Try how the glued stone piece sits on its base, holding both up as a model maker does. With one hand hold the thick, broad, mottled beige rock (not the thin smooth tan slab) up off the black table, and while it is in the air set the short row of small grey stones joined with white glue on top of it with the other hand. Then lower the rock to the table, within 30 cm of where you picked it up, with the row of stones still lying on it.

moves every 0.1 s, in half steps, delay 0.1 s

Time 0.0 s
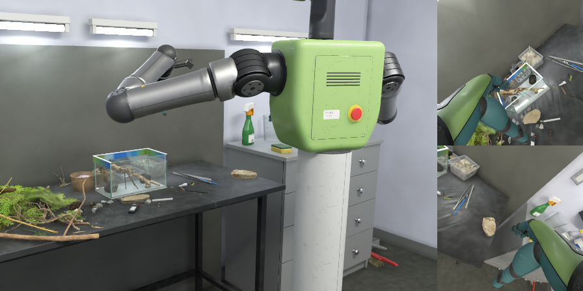C512 R563567702500600499445501583096t515488623i521606624m504606625r487607622l472604602e653552664 L443551649500600500555501417096t515512623i521394624m504394625r487393622l472396602e433537553

hold
Lm500502500
Li498500500m500519499r500511501l500502501
Li496500500m500544485r500542494l502524507
Li495500500m502554462r502563467l506554496
Lm502540457r503550448l507560468
Li498500500m502517470l505537455
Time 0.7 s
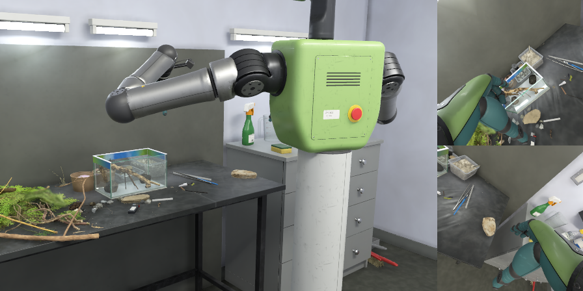C512 R563567702500600499445501583096t515488623i521606624m504606625r487607622l472604602e653552664 L443551649500600500556501417076t515512623i517395624m505448598r488451602l476439605e433537553

Ll501510465
Lm500501494l500500486
Li500501500m500500495r500499495l500499494
R496506505500502500500t500505501i500495501m500495500r500495500l500497502 L495506496500498500500t500494501i500506501
R489512512500508503500 L489514492500496500500t500489501i500511501
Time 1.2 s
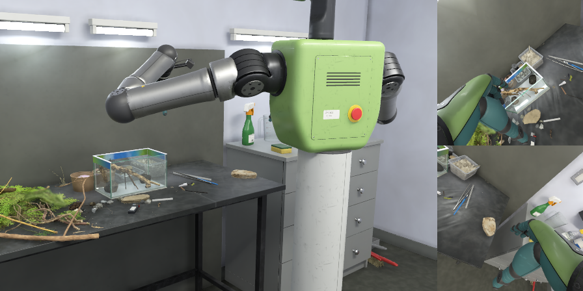C512 R563568702500600499445501584096t515488623i521605624m504606625r487606622l472604602e653552664 L443551649500600500556501417071t515512623i515396624m506457575r490460568l479461561e433537553

R478524519500514503500t500504501i500496501m500495500r500495500l500497502 L478528486500492500500t500488501i500514498
R471532528499522504500t500505501i500497500m500499500l500498501 L467540477500488500500t500489499i500514492
R466538535501528506500t500501500i500499500m500498500 L457554470500482500500t500489493i500514485
R465540533502532507500m500499500 L451564465500478500500t500487485i500511486
R466542532501534508500 L448570463500474500500t500490484i501510491
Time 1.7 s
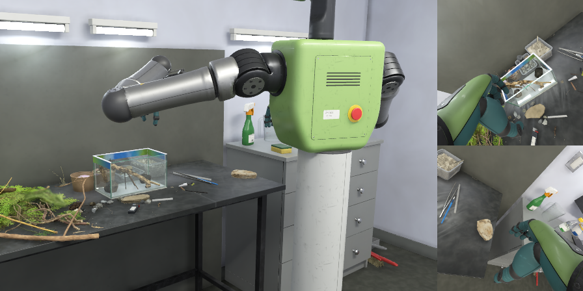C512 R556575709496600500462499592090t515495625i521599625m504600625r488600622l472600605e646556665 L435562643500600500565500424039t515492620i516420613m506457574r490460566l479461560e433536544

R469540531501536508500 L446570462500470500500t501491489i502510497
R470538530502534507500 L448570463500468500500t501489495i501506499
R469538527502534507500 L448572463500468500500t501490499i500505500
R471540525501534508500 L449572464500468500500t500498499i500502499
R472540527501536508500 L451572465500468500500t500494498i501509497m500500498r500500497l500500498
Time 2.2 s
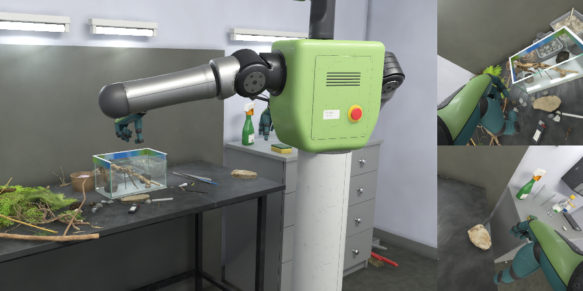C512 R547586717489599503494496600091t515494624i521600625m504600625r488600622l472600605e633562664 L420581633500600500583500445017t517476607i517431608m506457574r490460566l479461560e434532534

R472540527501536508500 L451574465500468500500t500501500i500501500m500500501r499500500l501500500
R472540527502534507500e448508496 L453574467500470500500t501498500m500500501r500500501
R472542527501534506500 L454576465499470502500t501496499i501503499m500500499r500499500l501500500
R471544528501534508500 L454576468499472502500t501499500i500499500m500499500r500500501l500500501
R468550529501534508500 L454578468500476500500t500501501
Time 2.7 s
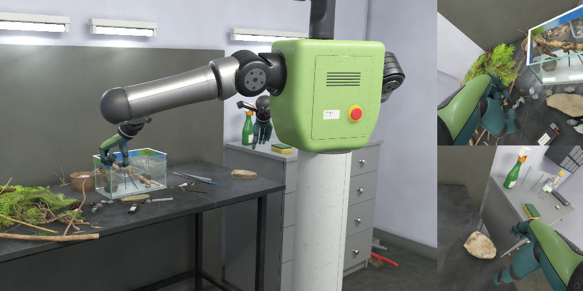C512 R539597724484598508527497596091t515494624i521600625m504600625r488600622l472600605e619566662 L407601624500600500596500471011t517472605i518436606m506457573r490459566l479461559e435535532

R469556531501534508500 L457576470500480500500m500500501e506524505
R470558530501528506500 L465568473500486500500
R472558527500518503500 L472556481r500500499l500500499
R478546519500510503500 L481544485
R485532514502504501500 L487530490
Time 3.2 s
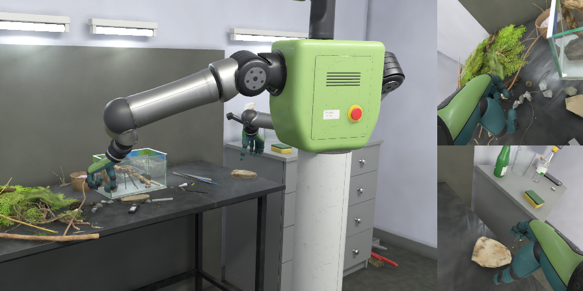C512 R531612732482598512549499587091t515494624i521600625m504600625r488600622l472600605e601566658 L398619617501600500599499484014t517474607i517433607m506456574r490460566l479461560e437542532

R491518508 L492516494
R498508503 L497506498
hold
hold
L500500500
R501508506 L498508506500498500500
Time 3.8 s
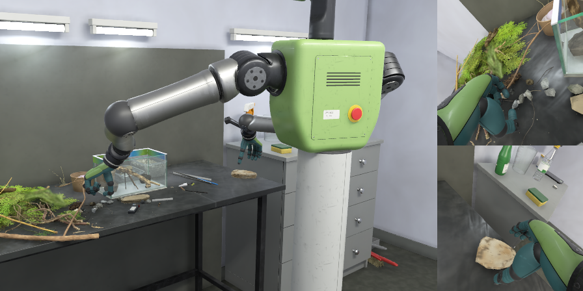C512 R529616734481597513550498586091t515494624i521600625m504600625r488600622l472600605e597566657 L396622616500600500599500483014t517474607i517433607m506456574r490460566l478461559e437544532

R503518512 L496516512
R502534517500498500500 L494528515500496500500
R502548514 L492534514499496502500
R503554510500498500500 L487534510
R501552506 L484530505500498500500
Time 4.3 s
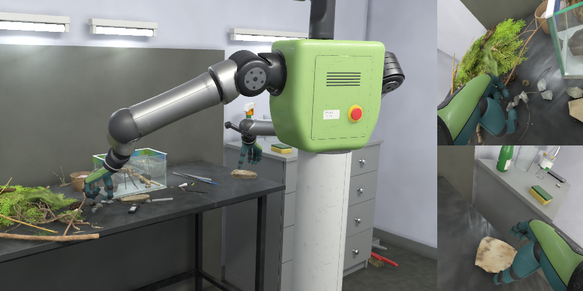C512 R530623737481597512549498587091t515494624i521600625m504600625r488600622l472600605e594565657 L395628618500600500599500486014t517474607i517433607m506456574r490460566l478461559e439550536

R499544502e486492499 L484524501
R500534500e489488504 L489522502
R502522501e492490504 L494518501
R500514500e494494501 L498518499i500500501
R500508500 L500516497
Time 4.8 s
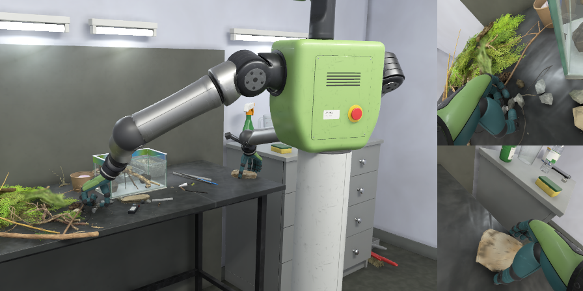C512 R530634737481597512549498587091t515494624i521600625m504600625r488600622l472600605e590563656 L392634619500600500599500487014t517474607i517433607m506456574r490460566l478461559e441555540

L500514500
hold
hold
Rt500501501 L502504501i499498501
hold
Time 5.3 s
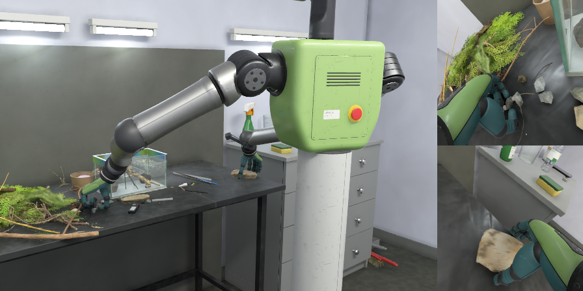C512 R530634738481597512549499587092t515493624i521600625m504600625r488600622l472600605e590563656 L391637619500600500599500487014t517474607i518434607m506457574r490460566l478461559e441556540

hold
Rt500501500
Ri500499500r500498500l500501500
Rt500505501i500497501m500498500r500494500l500496502 Li499498501
Rt500506502i500496501 Lt500497500i500502501
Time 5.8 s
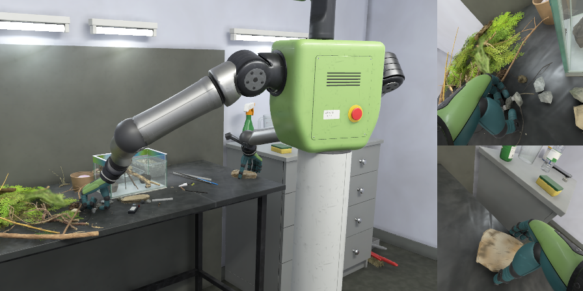C512 R530634738481597512549499587091t515493625i521599625m504600625r488600622l472601604e590563656 L391637619500600500599500487014t517474607i517433607m506457574r490460566l478461559e441556540

R498502499t500507501m500497500r500496500l500495502 Lt500495500i500504501
Rt500507501i500497500 L500502500
R501502498t500508501 Li500505500
R503502500t500508501i500497500m500497500r500499500l500502499 Lt500498500i501505500
Rt500504501i500499500m500498500 Li501505500
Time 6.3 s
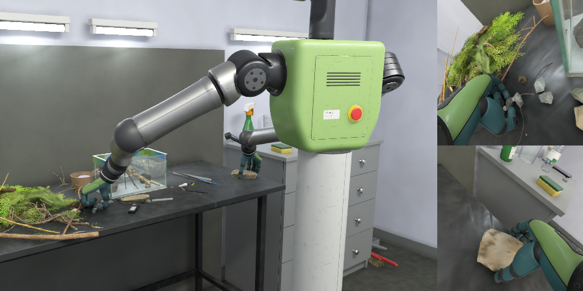C512 R530634737481597512549499587084t515497625i521594626m504599625r488594622l473591609e590563656 L391637619500600500599500487008t517469607i518437608m506457574r490460566l478461559e441556540

Rt500504501m500497501r500498500 Lt500498498i500503498
Rl499503499 Lt501490494i501509494m500500497r500499498l501500498
Rt500504500m500498500 Lt502483490i503515490r500500497
L500500500t502483491i503515491m500500497r500500497l501500497
Lt503482490i504517491m500500497r500500497
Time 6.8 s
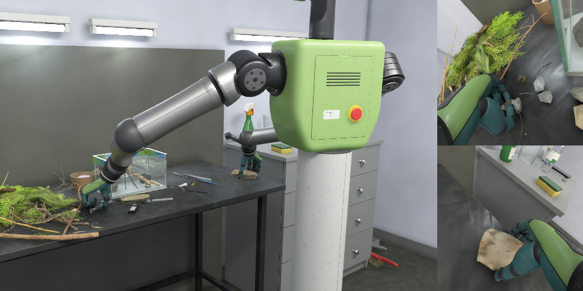C512 R530633737481597513549498587081t515499626i521593626m504597626r488592622l473592608e590563656 L391637619500600500599500487001t517466605i519442605m506457571r490460564l479461558e441556540

L500494500t503482490i503517491m500500497r500500497l501500498
L500488500t503482490i503518490m500500497r500500497l500500498
L502482501t503481488m500500497r500500497l500500498
L504476501
L507468500m500500497r500499497l500499498
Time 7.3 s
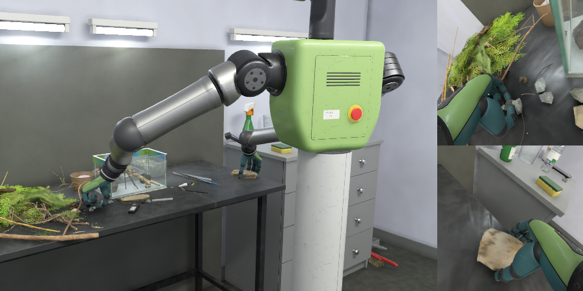C512 R530634737481597512549498587081t516499625i521593626m504597625r488592622l472592608e590563656 L392635619500600500599500487000t518465606i519443607m506457567r490460560l479461554e441555540

L513462502
L526456509500502500500
L537454518500506500500i503518488m500499498r500499499l500499499
R501502498e505494506 L555458534500514500500
R501498498 L569462548502524501500
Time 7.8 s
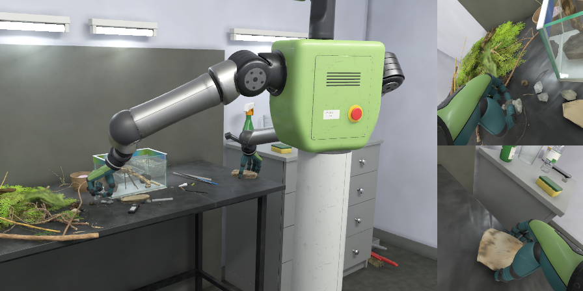C512 R530634737481597512549498587081t516499625i521593626m504597625r488592622l472592608e590563656 L397624621500600500599500485000t518465606i519443607m506456564r490459557l478459552e439550537

R502492501 L573470553503532500500m500499500r499499499l500499499
R500484500t499504500i500499500m500498500r500499500l500499500 L570476553503536500500e497498510
R500478500500498500500t500505500i500498500m500498500r500498500 L566482552503536500500
R502478501500494500500t500506500i500497500m500497500 L566482552504534501500
R502480501500492500500t501507500i500496500m500497500r500498500 L567486551504534501500
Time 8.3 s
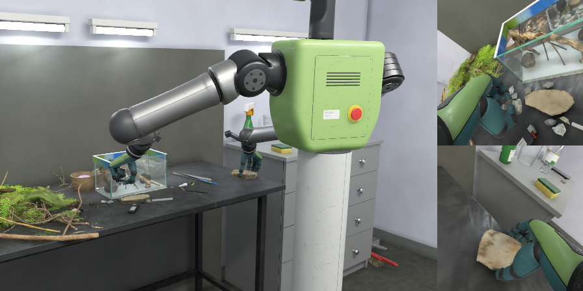C512 R530631737481597512548498587076t515502625i521592626m504595625r488591622l473589609e593562658 L416616635499600502591501458001t518465606i519443607m506455563r490458556l478458551e438550539

R503484500500490500500t500503500m500497500r500497500l499502500 L566486552503534500500
R501486498500486500500t500504500i500496500m500496500r500496500l499501500 L567488554503536500500
R501492498500488500500t500498499i500500499m500495500r500496500l499498500 L550492540503526500500
Rt500499499i500499499m500495500r500495500l500496500
Rt500501499i500498499m500495500r500495500 L502498504500502500500
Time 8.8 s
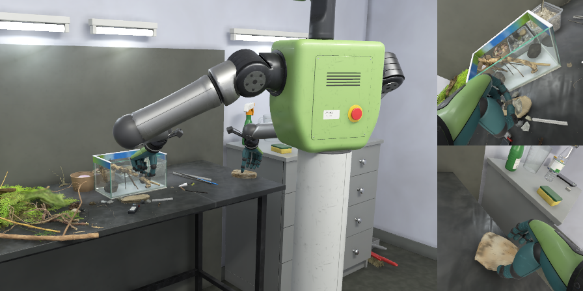C512 R530627737480597510540498592064t515509625i521587626m504589625r488586622l472588610e599563660 L433613648500600505574503433001t518465606i519443607m506455563r490458556l478458551e440554545

Rt500504500i500495500m500495500r500495500l500496500
Rt500505500i500495500m500495500r500495500l500496500 L500500500
Rt500505500i500495500m500495500r500495500l500496500
Rt500504500i500495500m500495500r500495500l500496500 L500500500
Rt500504500i500495500m500495500r500495500l500496500
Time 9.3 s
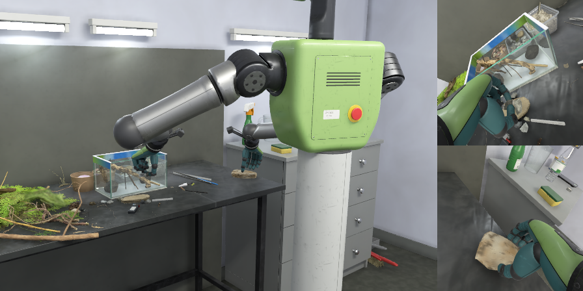C512 R530627737480597510539498592054t515512624i521581625m504581625r488579622l472581609e599563660 L433613649500600504573503432001t518465606i519443607m506455563r490458556l478458551e440554545

Rt500504500i500495500m500495500r500495500l500496500
Rt500504500i500495500m500495500r500495500l500496500
Rt500504500i500495500m500495500r500495500l500496500
Rt500504500i500495500m500495500r500495500l500496500
Rt500505500i500495500m500495500r500495500l500496500
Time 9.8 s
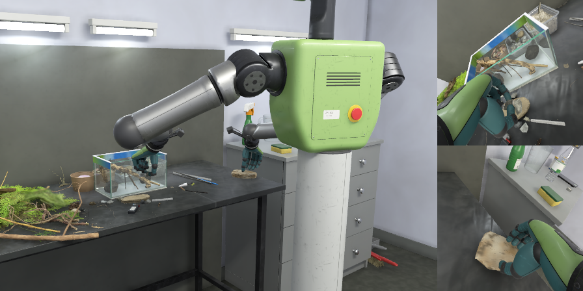C512 R530627737480597510539498592040t515518624i521573625m504573625r488571622l472575609e599563660 L433613649500600505573503432001t518465606i519443607m506455563r490458556l478458551e440554545

Rt500505500i500495500m500495500r500495500l500495500
Rt500505500i500495500m500495500r500495500l500495500
Rt500505500i500495500m500495500r500495500l500495500
Rt500505500i500495500m500495500r500495500l500494500
Rt500505500i500495500m500495500r500495500l500494500
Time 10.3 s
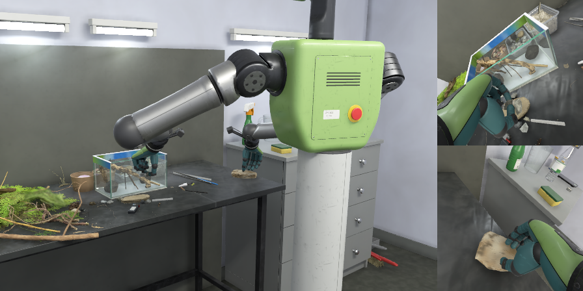C512 R530627737480597510539498592025t515525625i521566625m504565625r488563622l472567609e599563660 L433613649500600505573503432001t518465606i519443607m506455563r490458556l478458551e440554545

Rt500505500i500495500m500495500r500495500l500494500
Rt500505500i500495500m500495500r500495500l500494500
Rt499505500i500495500m500495500r500495500l500494500
Rt499505500i500495500m500495500r500495500l501494500
Rt500506500i500495500m500495500r500496500l501495500
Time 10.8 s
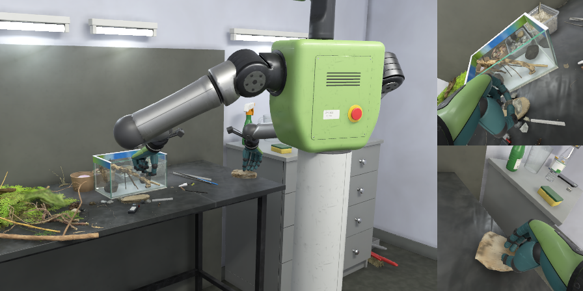C512 R530627737480597510539498592010t515533625i521558626m504557625r488555622l472558610e599563660 L433613649500600505573503432001t518465606i519443607m506455563r490458556l478458551e440554545

Rt500506500i500494500m500495500
Rt500496500i500506500m500507500r500508499l500508500
Rt500489500i500513500m500512500r500515500l499515500
Rt500483500i500517501m500517500r500518500l499518500
R500500500500502500500t500482500i500519500m500517500r500517500l500517500
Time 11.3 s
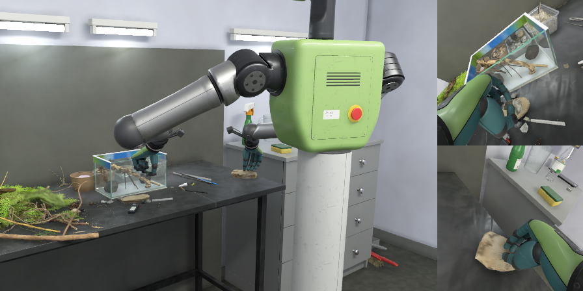C512 R530627737480597510539498592011t515533625i521559626m504559625r488559621l472561610e599563660 L433613649500600505573503432001t518465606i519443607m506455563r490458556l478458551e440554545

Rt500482500i500518499m500515500r500517500l500518500
R499500502500502500500t500482500i500519499m500517500r500519500l500518499
R499500502500502500500t500482500i500518500m500519500r500520500l501516497
R500498500500504500500t500483500i500517500m500520500r500518500l501514495
R500498500501504498500
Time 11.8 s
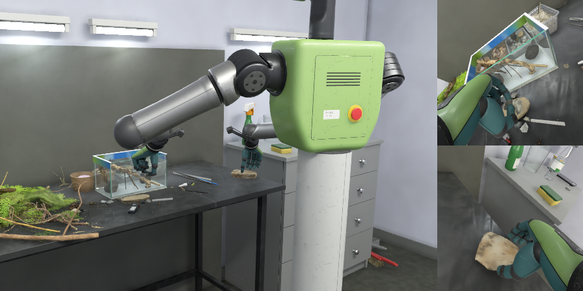C512 R530627737480597511541498591068t515505625i521589626m504587626r488589622l472591609e598563660 L433613649500600505573503432001t518465606i519443607m506455563r490458556l478458551e440554545

R499500502501504498500
R499500502500504500500 Lt504481488r500499500
R499500502502506501500
R500500500502506501500
R500500500500506500500
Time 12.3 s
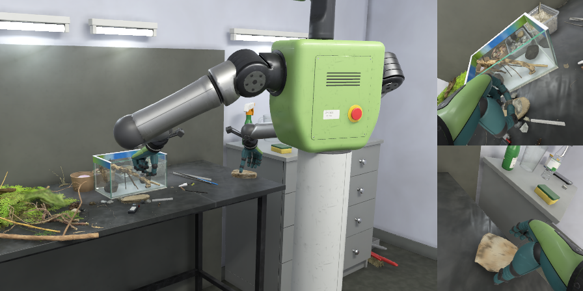C512 R530626738481597512545497589091t515494625i521600626m504600626r488600622l473599605e597562660 L433613649500600505573503432001t518465606i519443607m506455563r490457556l478458551e440554545

R500500500500506500500
R499500502501504498500
R499500502501504498500
R499500502500504500500
hold
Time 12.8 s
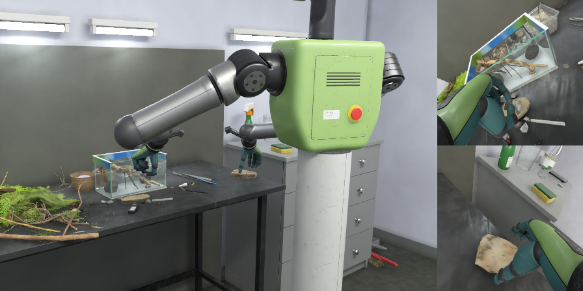C512 R530626738482597514549497587091t515494625i521600626m504600626r488600622l473599605e594561659 L433613649500600505573503432001t518465606i519443607m506455563r490457556l478458551e440554545

R502502501500502500500
R500500500500502500500
R500500500500502500500
R500500500500502500500
hold
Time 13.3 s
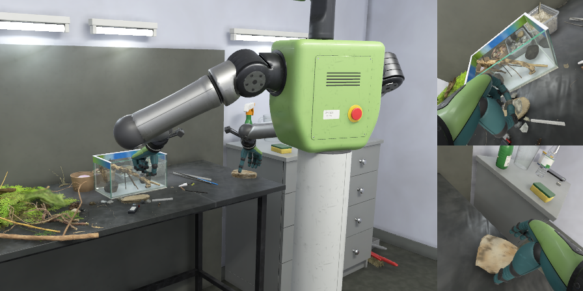C512 R530627738482597514551497586091t515494625i521600626m504600626r488600622l473599605e593561659 L433613649500600505573503432001t518465606i519443607m506455563r490457556l478458551e440554545

hold
hold
R500510500
R498520499500502500500
R500530497
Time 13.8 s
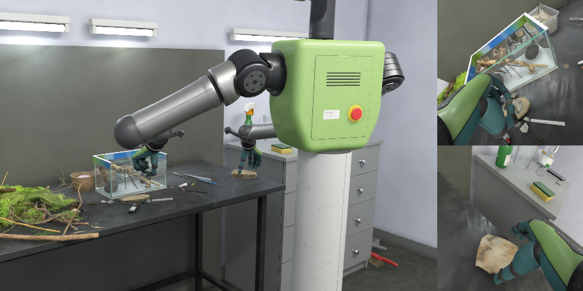C512 R530628738482597514552497586091t515494625i521600626m504600626r488600622l473599605e592561659 L433613649500600505573503432001t518465606i519443607m506455563r490457556l478458551e440554545

R500532497500502500500
R501526498e484494498
R500516500e489490502
hold
Rt500501500
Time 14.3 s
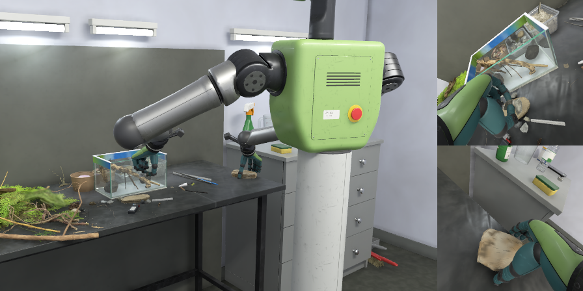C512 R530634738482597514553497585092t515493625i521600626m504600626r488600622l473599605e588560657 L433613649500600505573503432001t518465606i519443607m506455563r490457556l478458551e440554545

hold
hold
R500502500t500503500i500498500m500498500r500498500l500498501
Rt500505500i500496500m500496500r500496500l500496502
Rt500506500i500496500m500495500r500496500l500496502
Rt500507501i500496500m500495500r500496500l500496502
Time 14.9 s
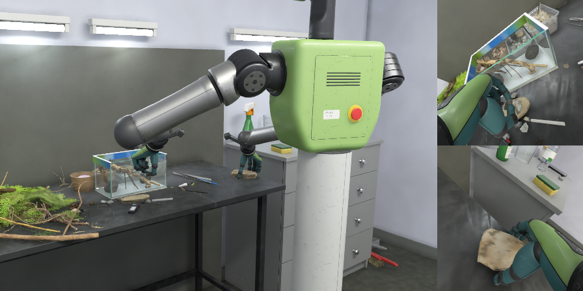C512 R530634738482597514552497585088t515494624i521596626m504597625r488597622l473596607e588560657 L433613649500600505573503432001t518465606i519443607m506455563r490457556l478458551e440554545

Rt500508501i500496500m500495500r500496500l500496502
Ri500496500m500501500r500496500l500496502
Ri500496500m500501500r500495500l500495501
Rt500506500i500496500r500495500l500495501
Rt500506500i500496500r500495500l500495500
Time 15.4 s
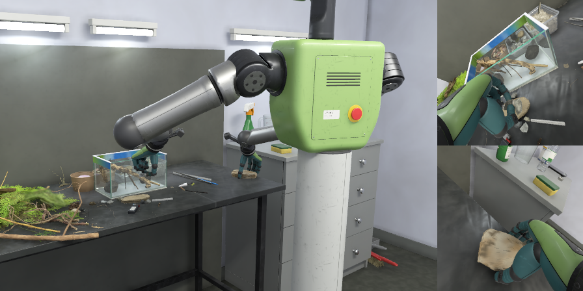C512 R530634738482597514553497585081t515498624i521591626m504596625r488590622l473588609e588560657 L433613649500600505573503432001t518465606i519443607m506455563r490457556l478458551e440554545

Rt500506500i500501500r500495500l500495500
Rt499507501r500501500l500496500
R501502498t500510501i500496500m500498500r500499500l500506500
hold
Rt500510501m500498500r500499500
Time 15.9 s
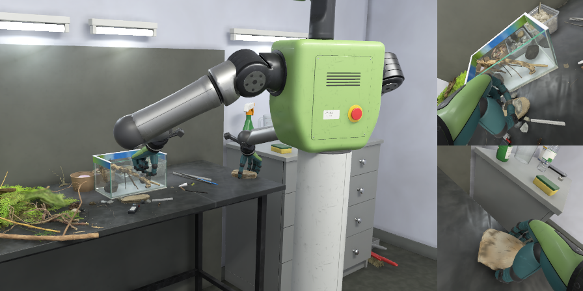C512 R530633738482597514552497585077t516501624i521590625m504596625r488589622l472588609e588560657 L433613649500600505573503432001t518465606i519443607m506455563r490457556l478458551e440554545

Rt500511500i500495500m500498500r500498500
Rt500513500i500494500m500497500
Rt500514500i500493500
Rt500515500i500491500m500496500l500499500
Rt500516500i500490500m500495500r500498500
Rt500517500r500497500
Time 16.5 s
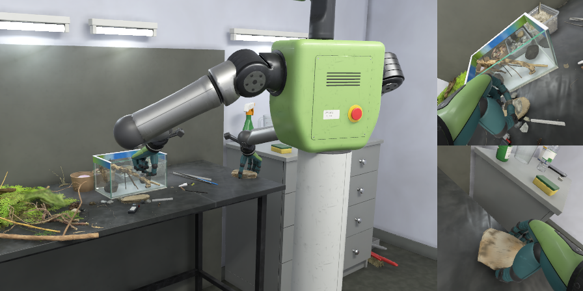C512 R530633738482597514552497585075t516502624i521590625m504595625r488589622l473588609e588560657 L433613649500600505573503432001t518465606i519443607m506455563r490457556l478458551e440554545

Rt500519500i499489500m500495500 L502498501
R500498500e502494504 L510496510500502500500
R500492500t500521499i499487500m500495500r500497500e507492508 L523494520500506500500
R500484500e513494510 L540492533500512500500
R498472499t501523499i500483500m500496500r500496500l499503499 L555488544502522501500
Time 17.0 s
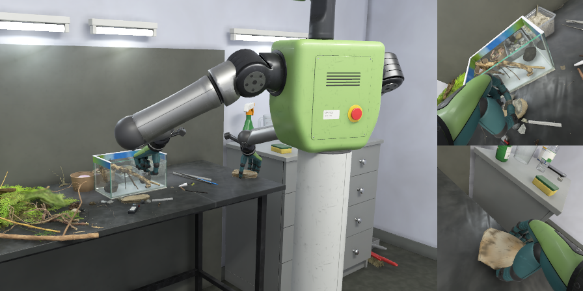C512 R530633738483597514553497585072t515504624i521591625m504591625r488588622l474585610e589559658 L435612651500600505572503431001t518465606i519443607m506455563r490457556l478458551e440555547

R500466497502496501500 L560488550503530502500
R499462494500490500500t501525498i500482500 L558490549504534501500
R499470494500484500500t501526498 L557492548503536500500
R498476496500480500500t501528498i500481500m500496500r500496500 L554490548503536500500
R499480494500478500500t502529497i500481499 L557490548504536501500t505481488
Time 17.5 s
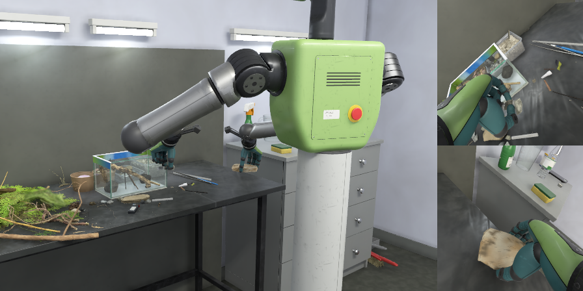C512 R530625737482597513547497588071t515504625i521590625m504590625r487587622l473584611e597559662 L450610664500600506551505414001t518465606i519443607m506455563r490457556l478458551e443560556

R499480494500476500500 L557492548504536501500
R499480492500472500500t502531497i499479499m500495500r500495500 L554494548503536500500
R498480489500468500500t502532496 L555494550503536500500
R497480488500468500500t502533496i500478499e543492513 L555494547504536501500
R495482486500468500500t502535495m500495499r501495500e539490512 L555496547504536501500
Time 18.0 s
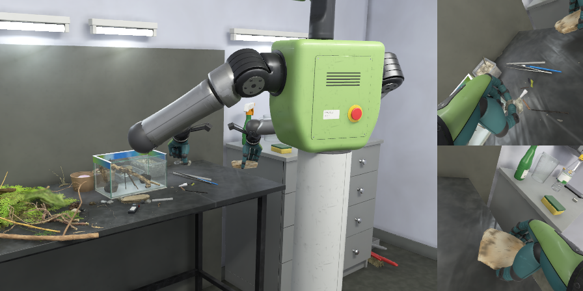C512 R529621734479597509524496597071t515504625i520590625m504590625r487587622l473584611e608559665 L465608677502600508519508402001t521465606i519443607m506455563r490457556l478458551e445561567

R496482485499468502500i500477498m500494499e538492509 L557498548504536501500
R498486483499468502500t502537494i499476498e537494508 L557496548504536501500
R496488482502470501500e532494507 L558498546502536501500
R493490480502470501500t502539493i499475498r500494500 L555498547502536501500
R495492481500468500500 L557500548504536501500
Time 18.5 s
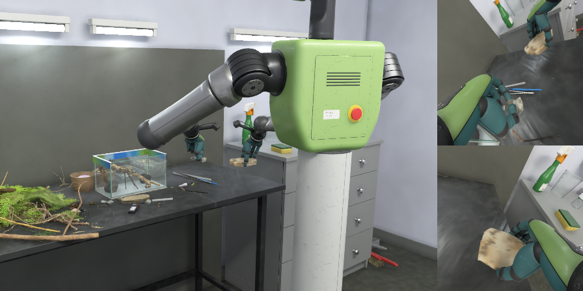C512 R528617730478597502494496600070t515505625i520590625m504590625r488587622l473584611e618558667 L481607690504599510485510402001t521465606i519443607m506455563r490457556l478458551e450561581

R495492481500468500500t503541493i500473498m500492500 L558500546504536501500
R496494482499472502500t503542492 L559502545503536500500
R495496484499474502500 L557504544503536500500
R495496486500478500500 L560506543504536501500
R497496488500480500500 L561508542503534502500
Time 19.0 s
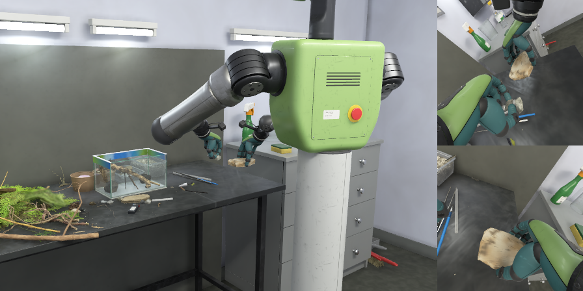C512 R527616724478597496467497594070t516505625i521590625m504590625r487586622l473584610e623556668 L496608703508599510453513413001t521465606i519443607m506455563r490457556l478458551e459561597

R498498489500484500500 L561510539502526501500t502481489
R499498492500488500500 L555510534502516501500e543494545
R498498493500492500500 L540508523
R498498496499494502500t501541492m501492499 L526504515
L512502507
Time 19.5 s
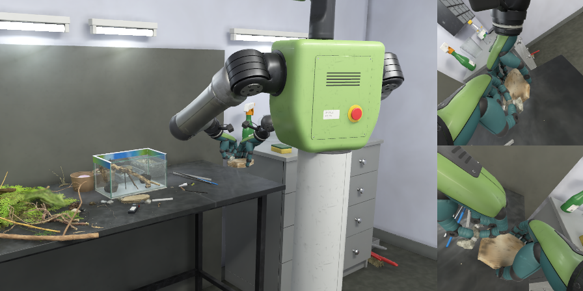C512 R526616722479597493454497589070t516505625i521590625m504590625r487587622l473585610e625555669 L511610713509599510436513424001t520465606i519443607m506455563r490457556l478458551e471560610

hold
hold
hold
L503502502
L508502506
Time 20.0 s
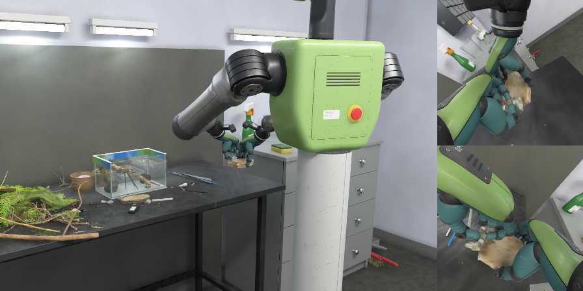C512 R526616721478597492453497588070t516505625i521590625m504590625r487587622l473585610e625555669 L513610714509599510436514424001t520465606i519443607m506455563r490457556l478458551e472560611

L513502510
L515504514t501482489
L513510512
L511514508
L506514505
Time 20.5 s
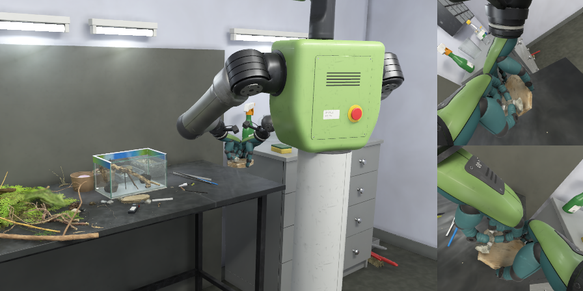C512 R526616721478597492453497588070t516505625i521590625m504590625r487587622l473585610e625555669 L516612717509599510436513424001t520465606i519443607m506455563r490457556l478458551e476560614

L503512502
L502508501
L502504501
hold
hold
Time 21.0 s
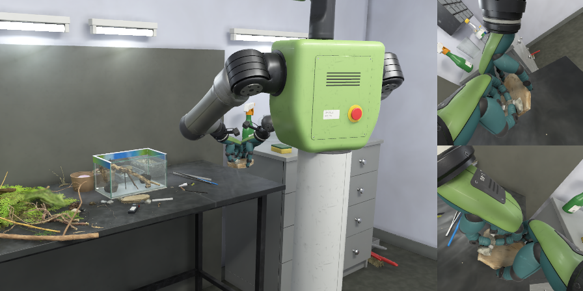C512 R526616721478597492453497588070t515505625i521590625m504590625r487587622l473585610e625555669 L517615717509599510436513424001t520465606i519443607m506455563r490457556l478458551e478560614

Lt501486493i503514491
Lt500495498i501505498
Lt500501500i501500500
Lt500501500i500499500
Lt501502500i500498500
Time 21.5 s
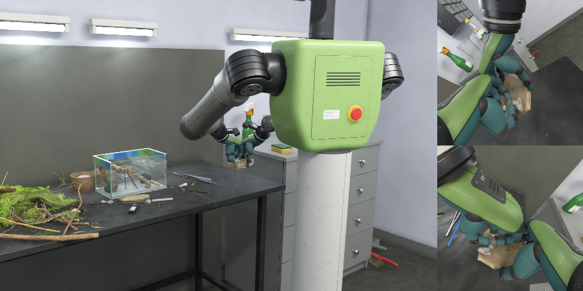C512 R526616721478597492453497588070t515505625i521590625m504590625r487587622l473586610e625555669 L517615717509599510436513424003t519466606i519442608m506455563r490457556l478458551e478560614

Lt501503500i500498500
Lt500506500i499494499m500501502r500501501l500501501
Lt498507500i498492500m500501505r500501502
Lm500500506r500502506l501502505
Lt498501500m500500506r500501504l501501503
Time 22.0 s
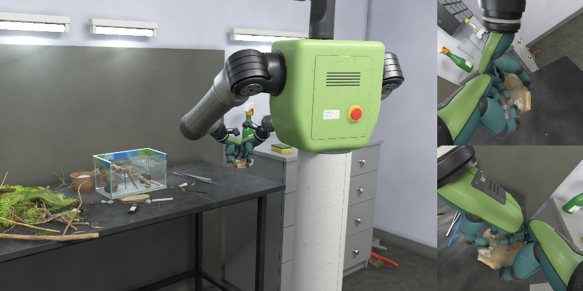C512 R526616721478597492453497588070t515505625i521590625m504590625r487587622l473586610e625555669 L517615717509599510436513424013t519473606i517434608m506456566r490458557l478459552e478560614

Lm500500506l501501505
Lm500501505r500502503l501501504
Lr500502503l501501504
Rt501541492i499472497r502494500 Lr500501503l500500502
Ll500500501
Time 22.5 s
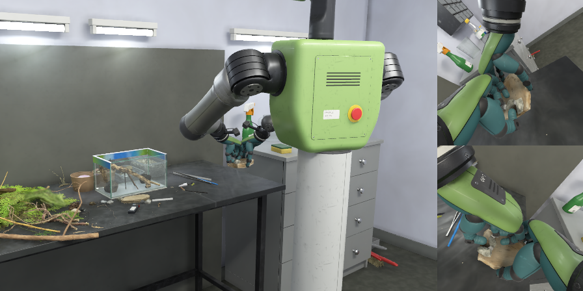C512 R526616721478597492453497588070t515505625i521590625m504590625r487587622l473586610e625555669 L517615717509599510436514424014t517473606i517432608m506457574r490461564l479461559e478560614

L500492500r500499501
L498482499r500499501
L495476496r500499501
L489476492
L471472483
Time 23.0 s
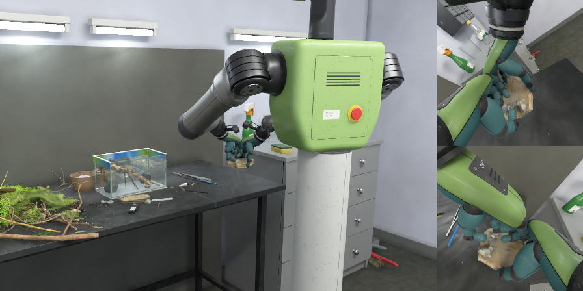C512 R526616721478597492453497588070t515505625i521590625m504590625r488587622l473586610e625555669 L516611717509599510436514424014t517473606i517432608m506457574r490460565l479461559e476560614

L452466471
R500502500 L439464458
R500510500 L436464449e435488450
R500522500 L437466447e437486447
R500532500 L440468447e444488448
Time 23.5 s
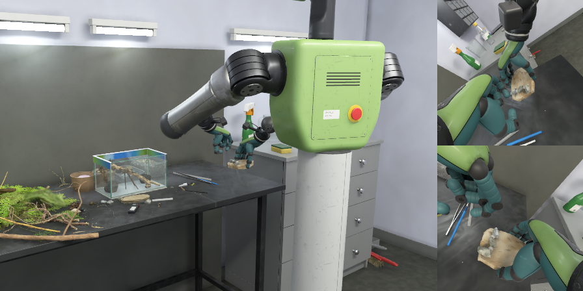C512 R526618721478597492453497588070t515505625i521590625m504590625r488587622l473586610e625556668 L502602707508599511437514424014t517473606i517432608m506457574r490460566l479461559e463558605

R500540500 L449472451e455490451
R501542498t503541492r500494500 L462476461e465490461
R501540498 L475480471
R500532500 L485488481
R500524500 L492494491
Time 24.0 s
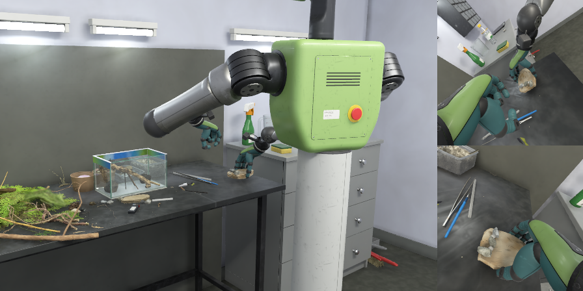C512 R526629721478597492453497588070t515505625i521590625m504590625r488587622l473586610e622560666 L491595696509599511437514424014t517473606i517432608m506457574r490460566l479461559e452555593

R500520500
R500514500
R500506500
R502502501
hold
hold
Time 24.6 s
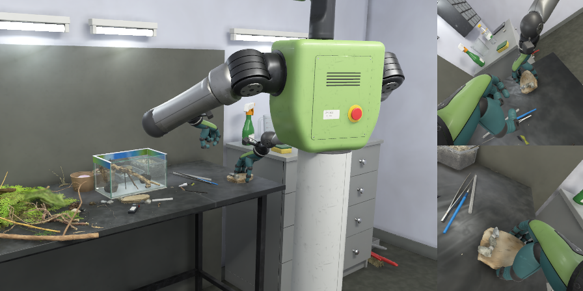C512 R526633721478597492453497588070t515505625i521590625m504590625r488587622l473586610e620562665 L490595695509599510436513424014t517473606i517432608m506457574r490460566l479461559e451554592

R500504500t501521499i499486500m500496500r500497500l500501500
Rt499500500i500499500m500499500r499500500l500501500
Rt500499500i500501500m500501500r500501500
Rt500499500i500502500m500502500r500502500l500501500
Rt500499500i500502500m500503500r500503500l500502499
Rt500499500i500503500m500503500r500504500l500503499
Rt500491500i500508500m500509500r500512500l500509497
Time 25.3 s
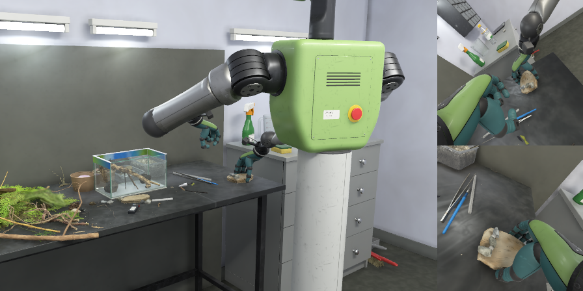C512 R526633721478597492453497588076t516502624i521593625m504592625r488589622l473588609e620562665 L490595695509599510436513424014t517473606i517432608m506457574r490460566l479461559e451554592

Rt500486499i500509500m500513500r500518499l499512495
Rt499483496m500512500r500511499l499512494
Rt500492498i500505499m500509500r500507500l499508496
Rt500499500m500506500l500504498
Rt500503501
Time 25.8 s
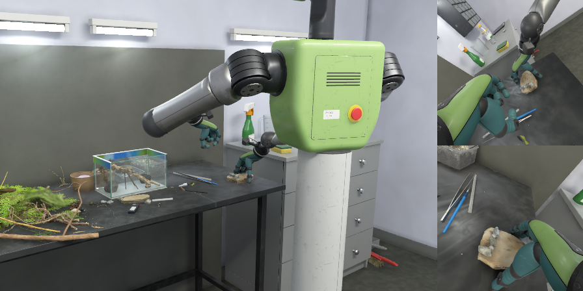C512 R526634721478597492453497588096t515485622i521605625m504607625r488606622l472603603e620562664 L490595695509599510436513424014t517473606i517432608m506457574r490460566l479461559e451554592

Rl500501500
Rm500500499
Rm500499499
Rm500498500
Rm500498500
Rm500498501
R500496500m500498501
R503488500e507488508
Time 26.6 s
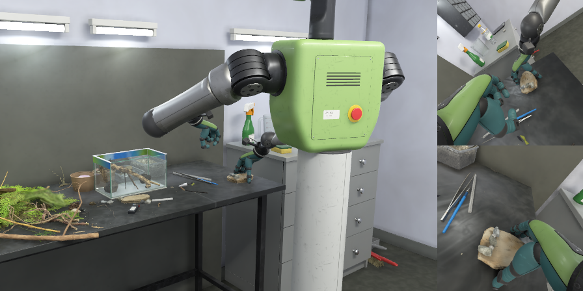C512 R526634721478597492453497588096t515488623i521606624m504608625r488607622l472603603e620562664 L490595695509599510436513424014t517473606i517432608m506457574r490460566l479461559e451554592

R507476500
R512462501
R517450498
R525438494
R534428485
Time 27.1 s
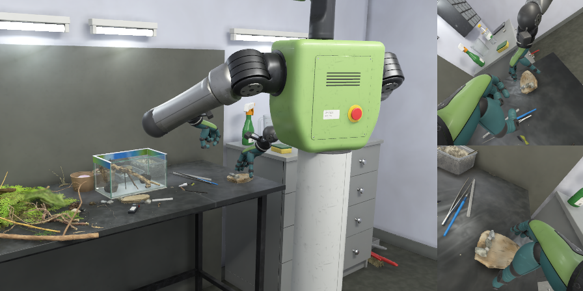C512 R528626721478597492453497588096t515488623i521606624m504606626r488607622l472603603e625558667 L490595695509599510436514424014t517473606i517432608m506457574r490460566l479461559e451554592

R544420475
R550426468e572466504
R549438465
R541456469
R528472476
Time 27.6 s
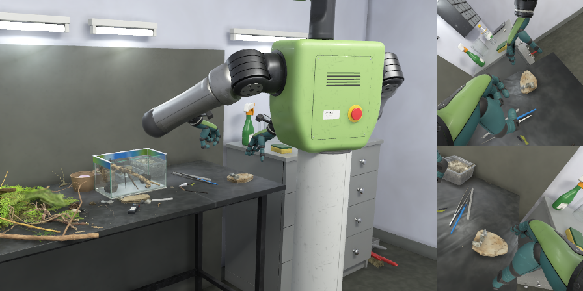C512 R540607715478597493453496588096t515488623i521606624m504606626r488607622l472603603e643551668 L490595695509599510436514424014t517473606i517432608m506457574r490460566l479461559e451554592

R515486486
hold
R501500498
hold
hold
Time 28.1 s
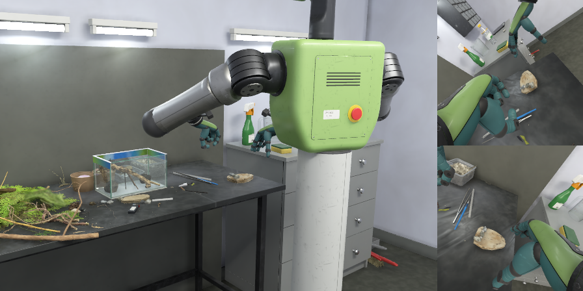C512 R544602711478597492453497588096t515488623i521606624m504606626r488607622l472603603e648549667 L490595695509599510436513424014t517473606i517432608m506457574r490460566l479461559e451554592

hold
hold
hold
hold
hold
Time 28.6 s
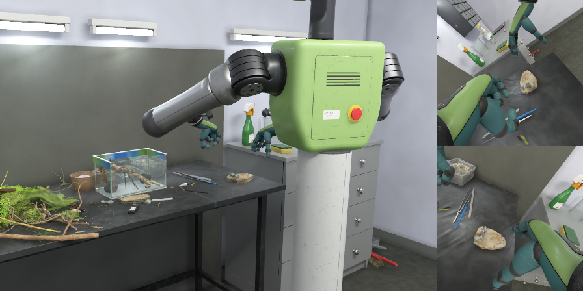C512 R544603711478597492453497588096t515488623i521606624m504606626r488607622l472603603e648549667 L490595695509599510436513424014t517473606i517432608m506457574r490460566l479461559e451554592

done
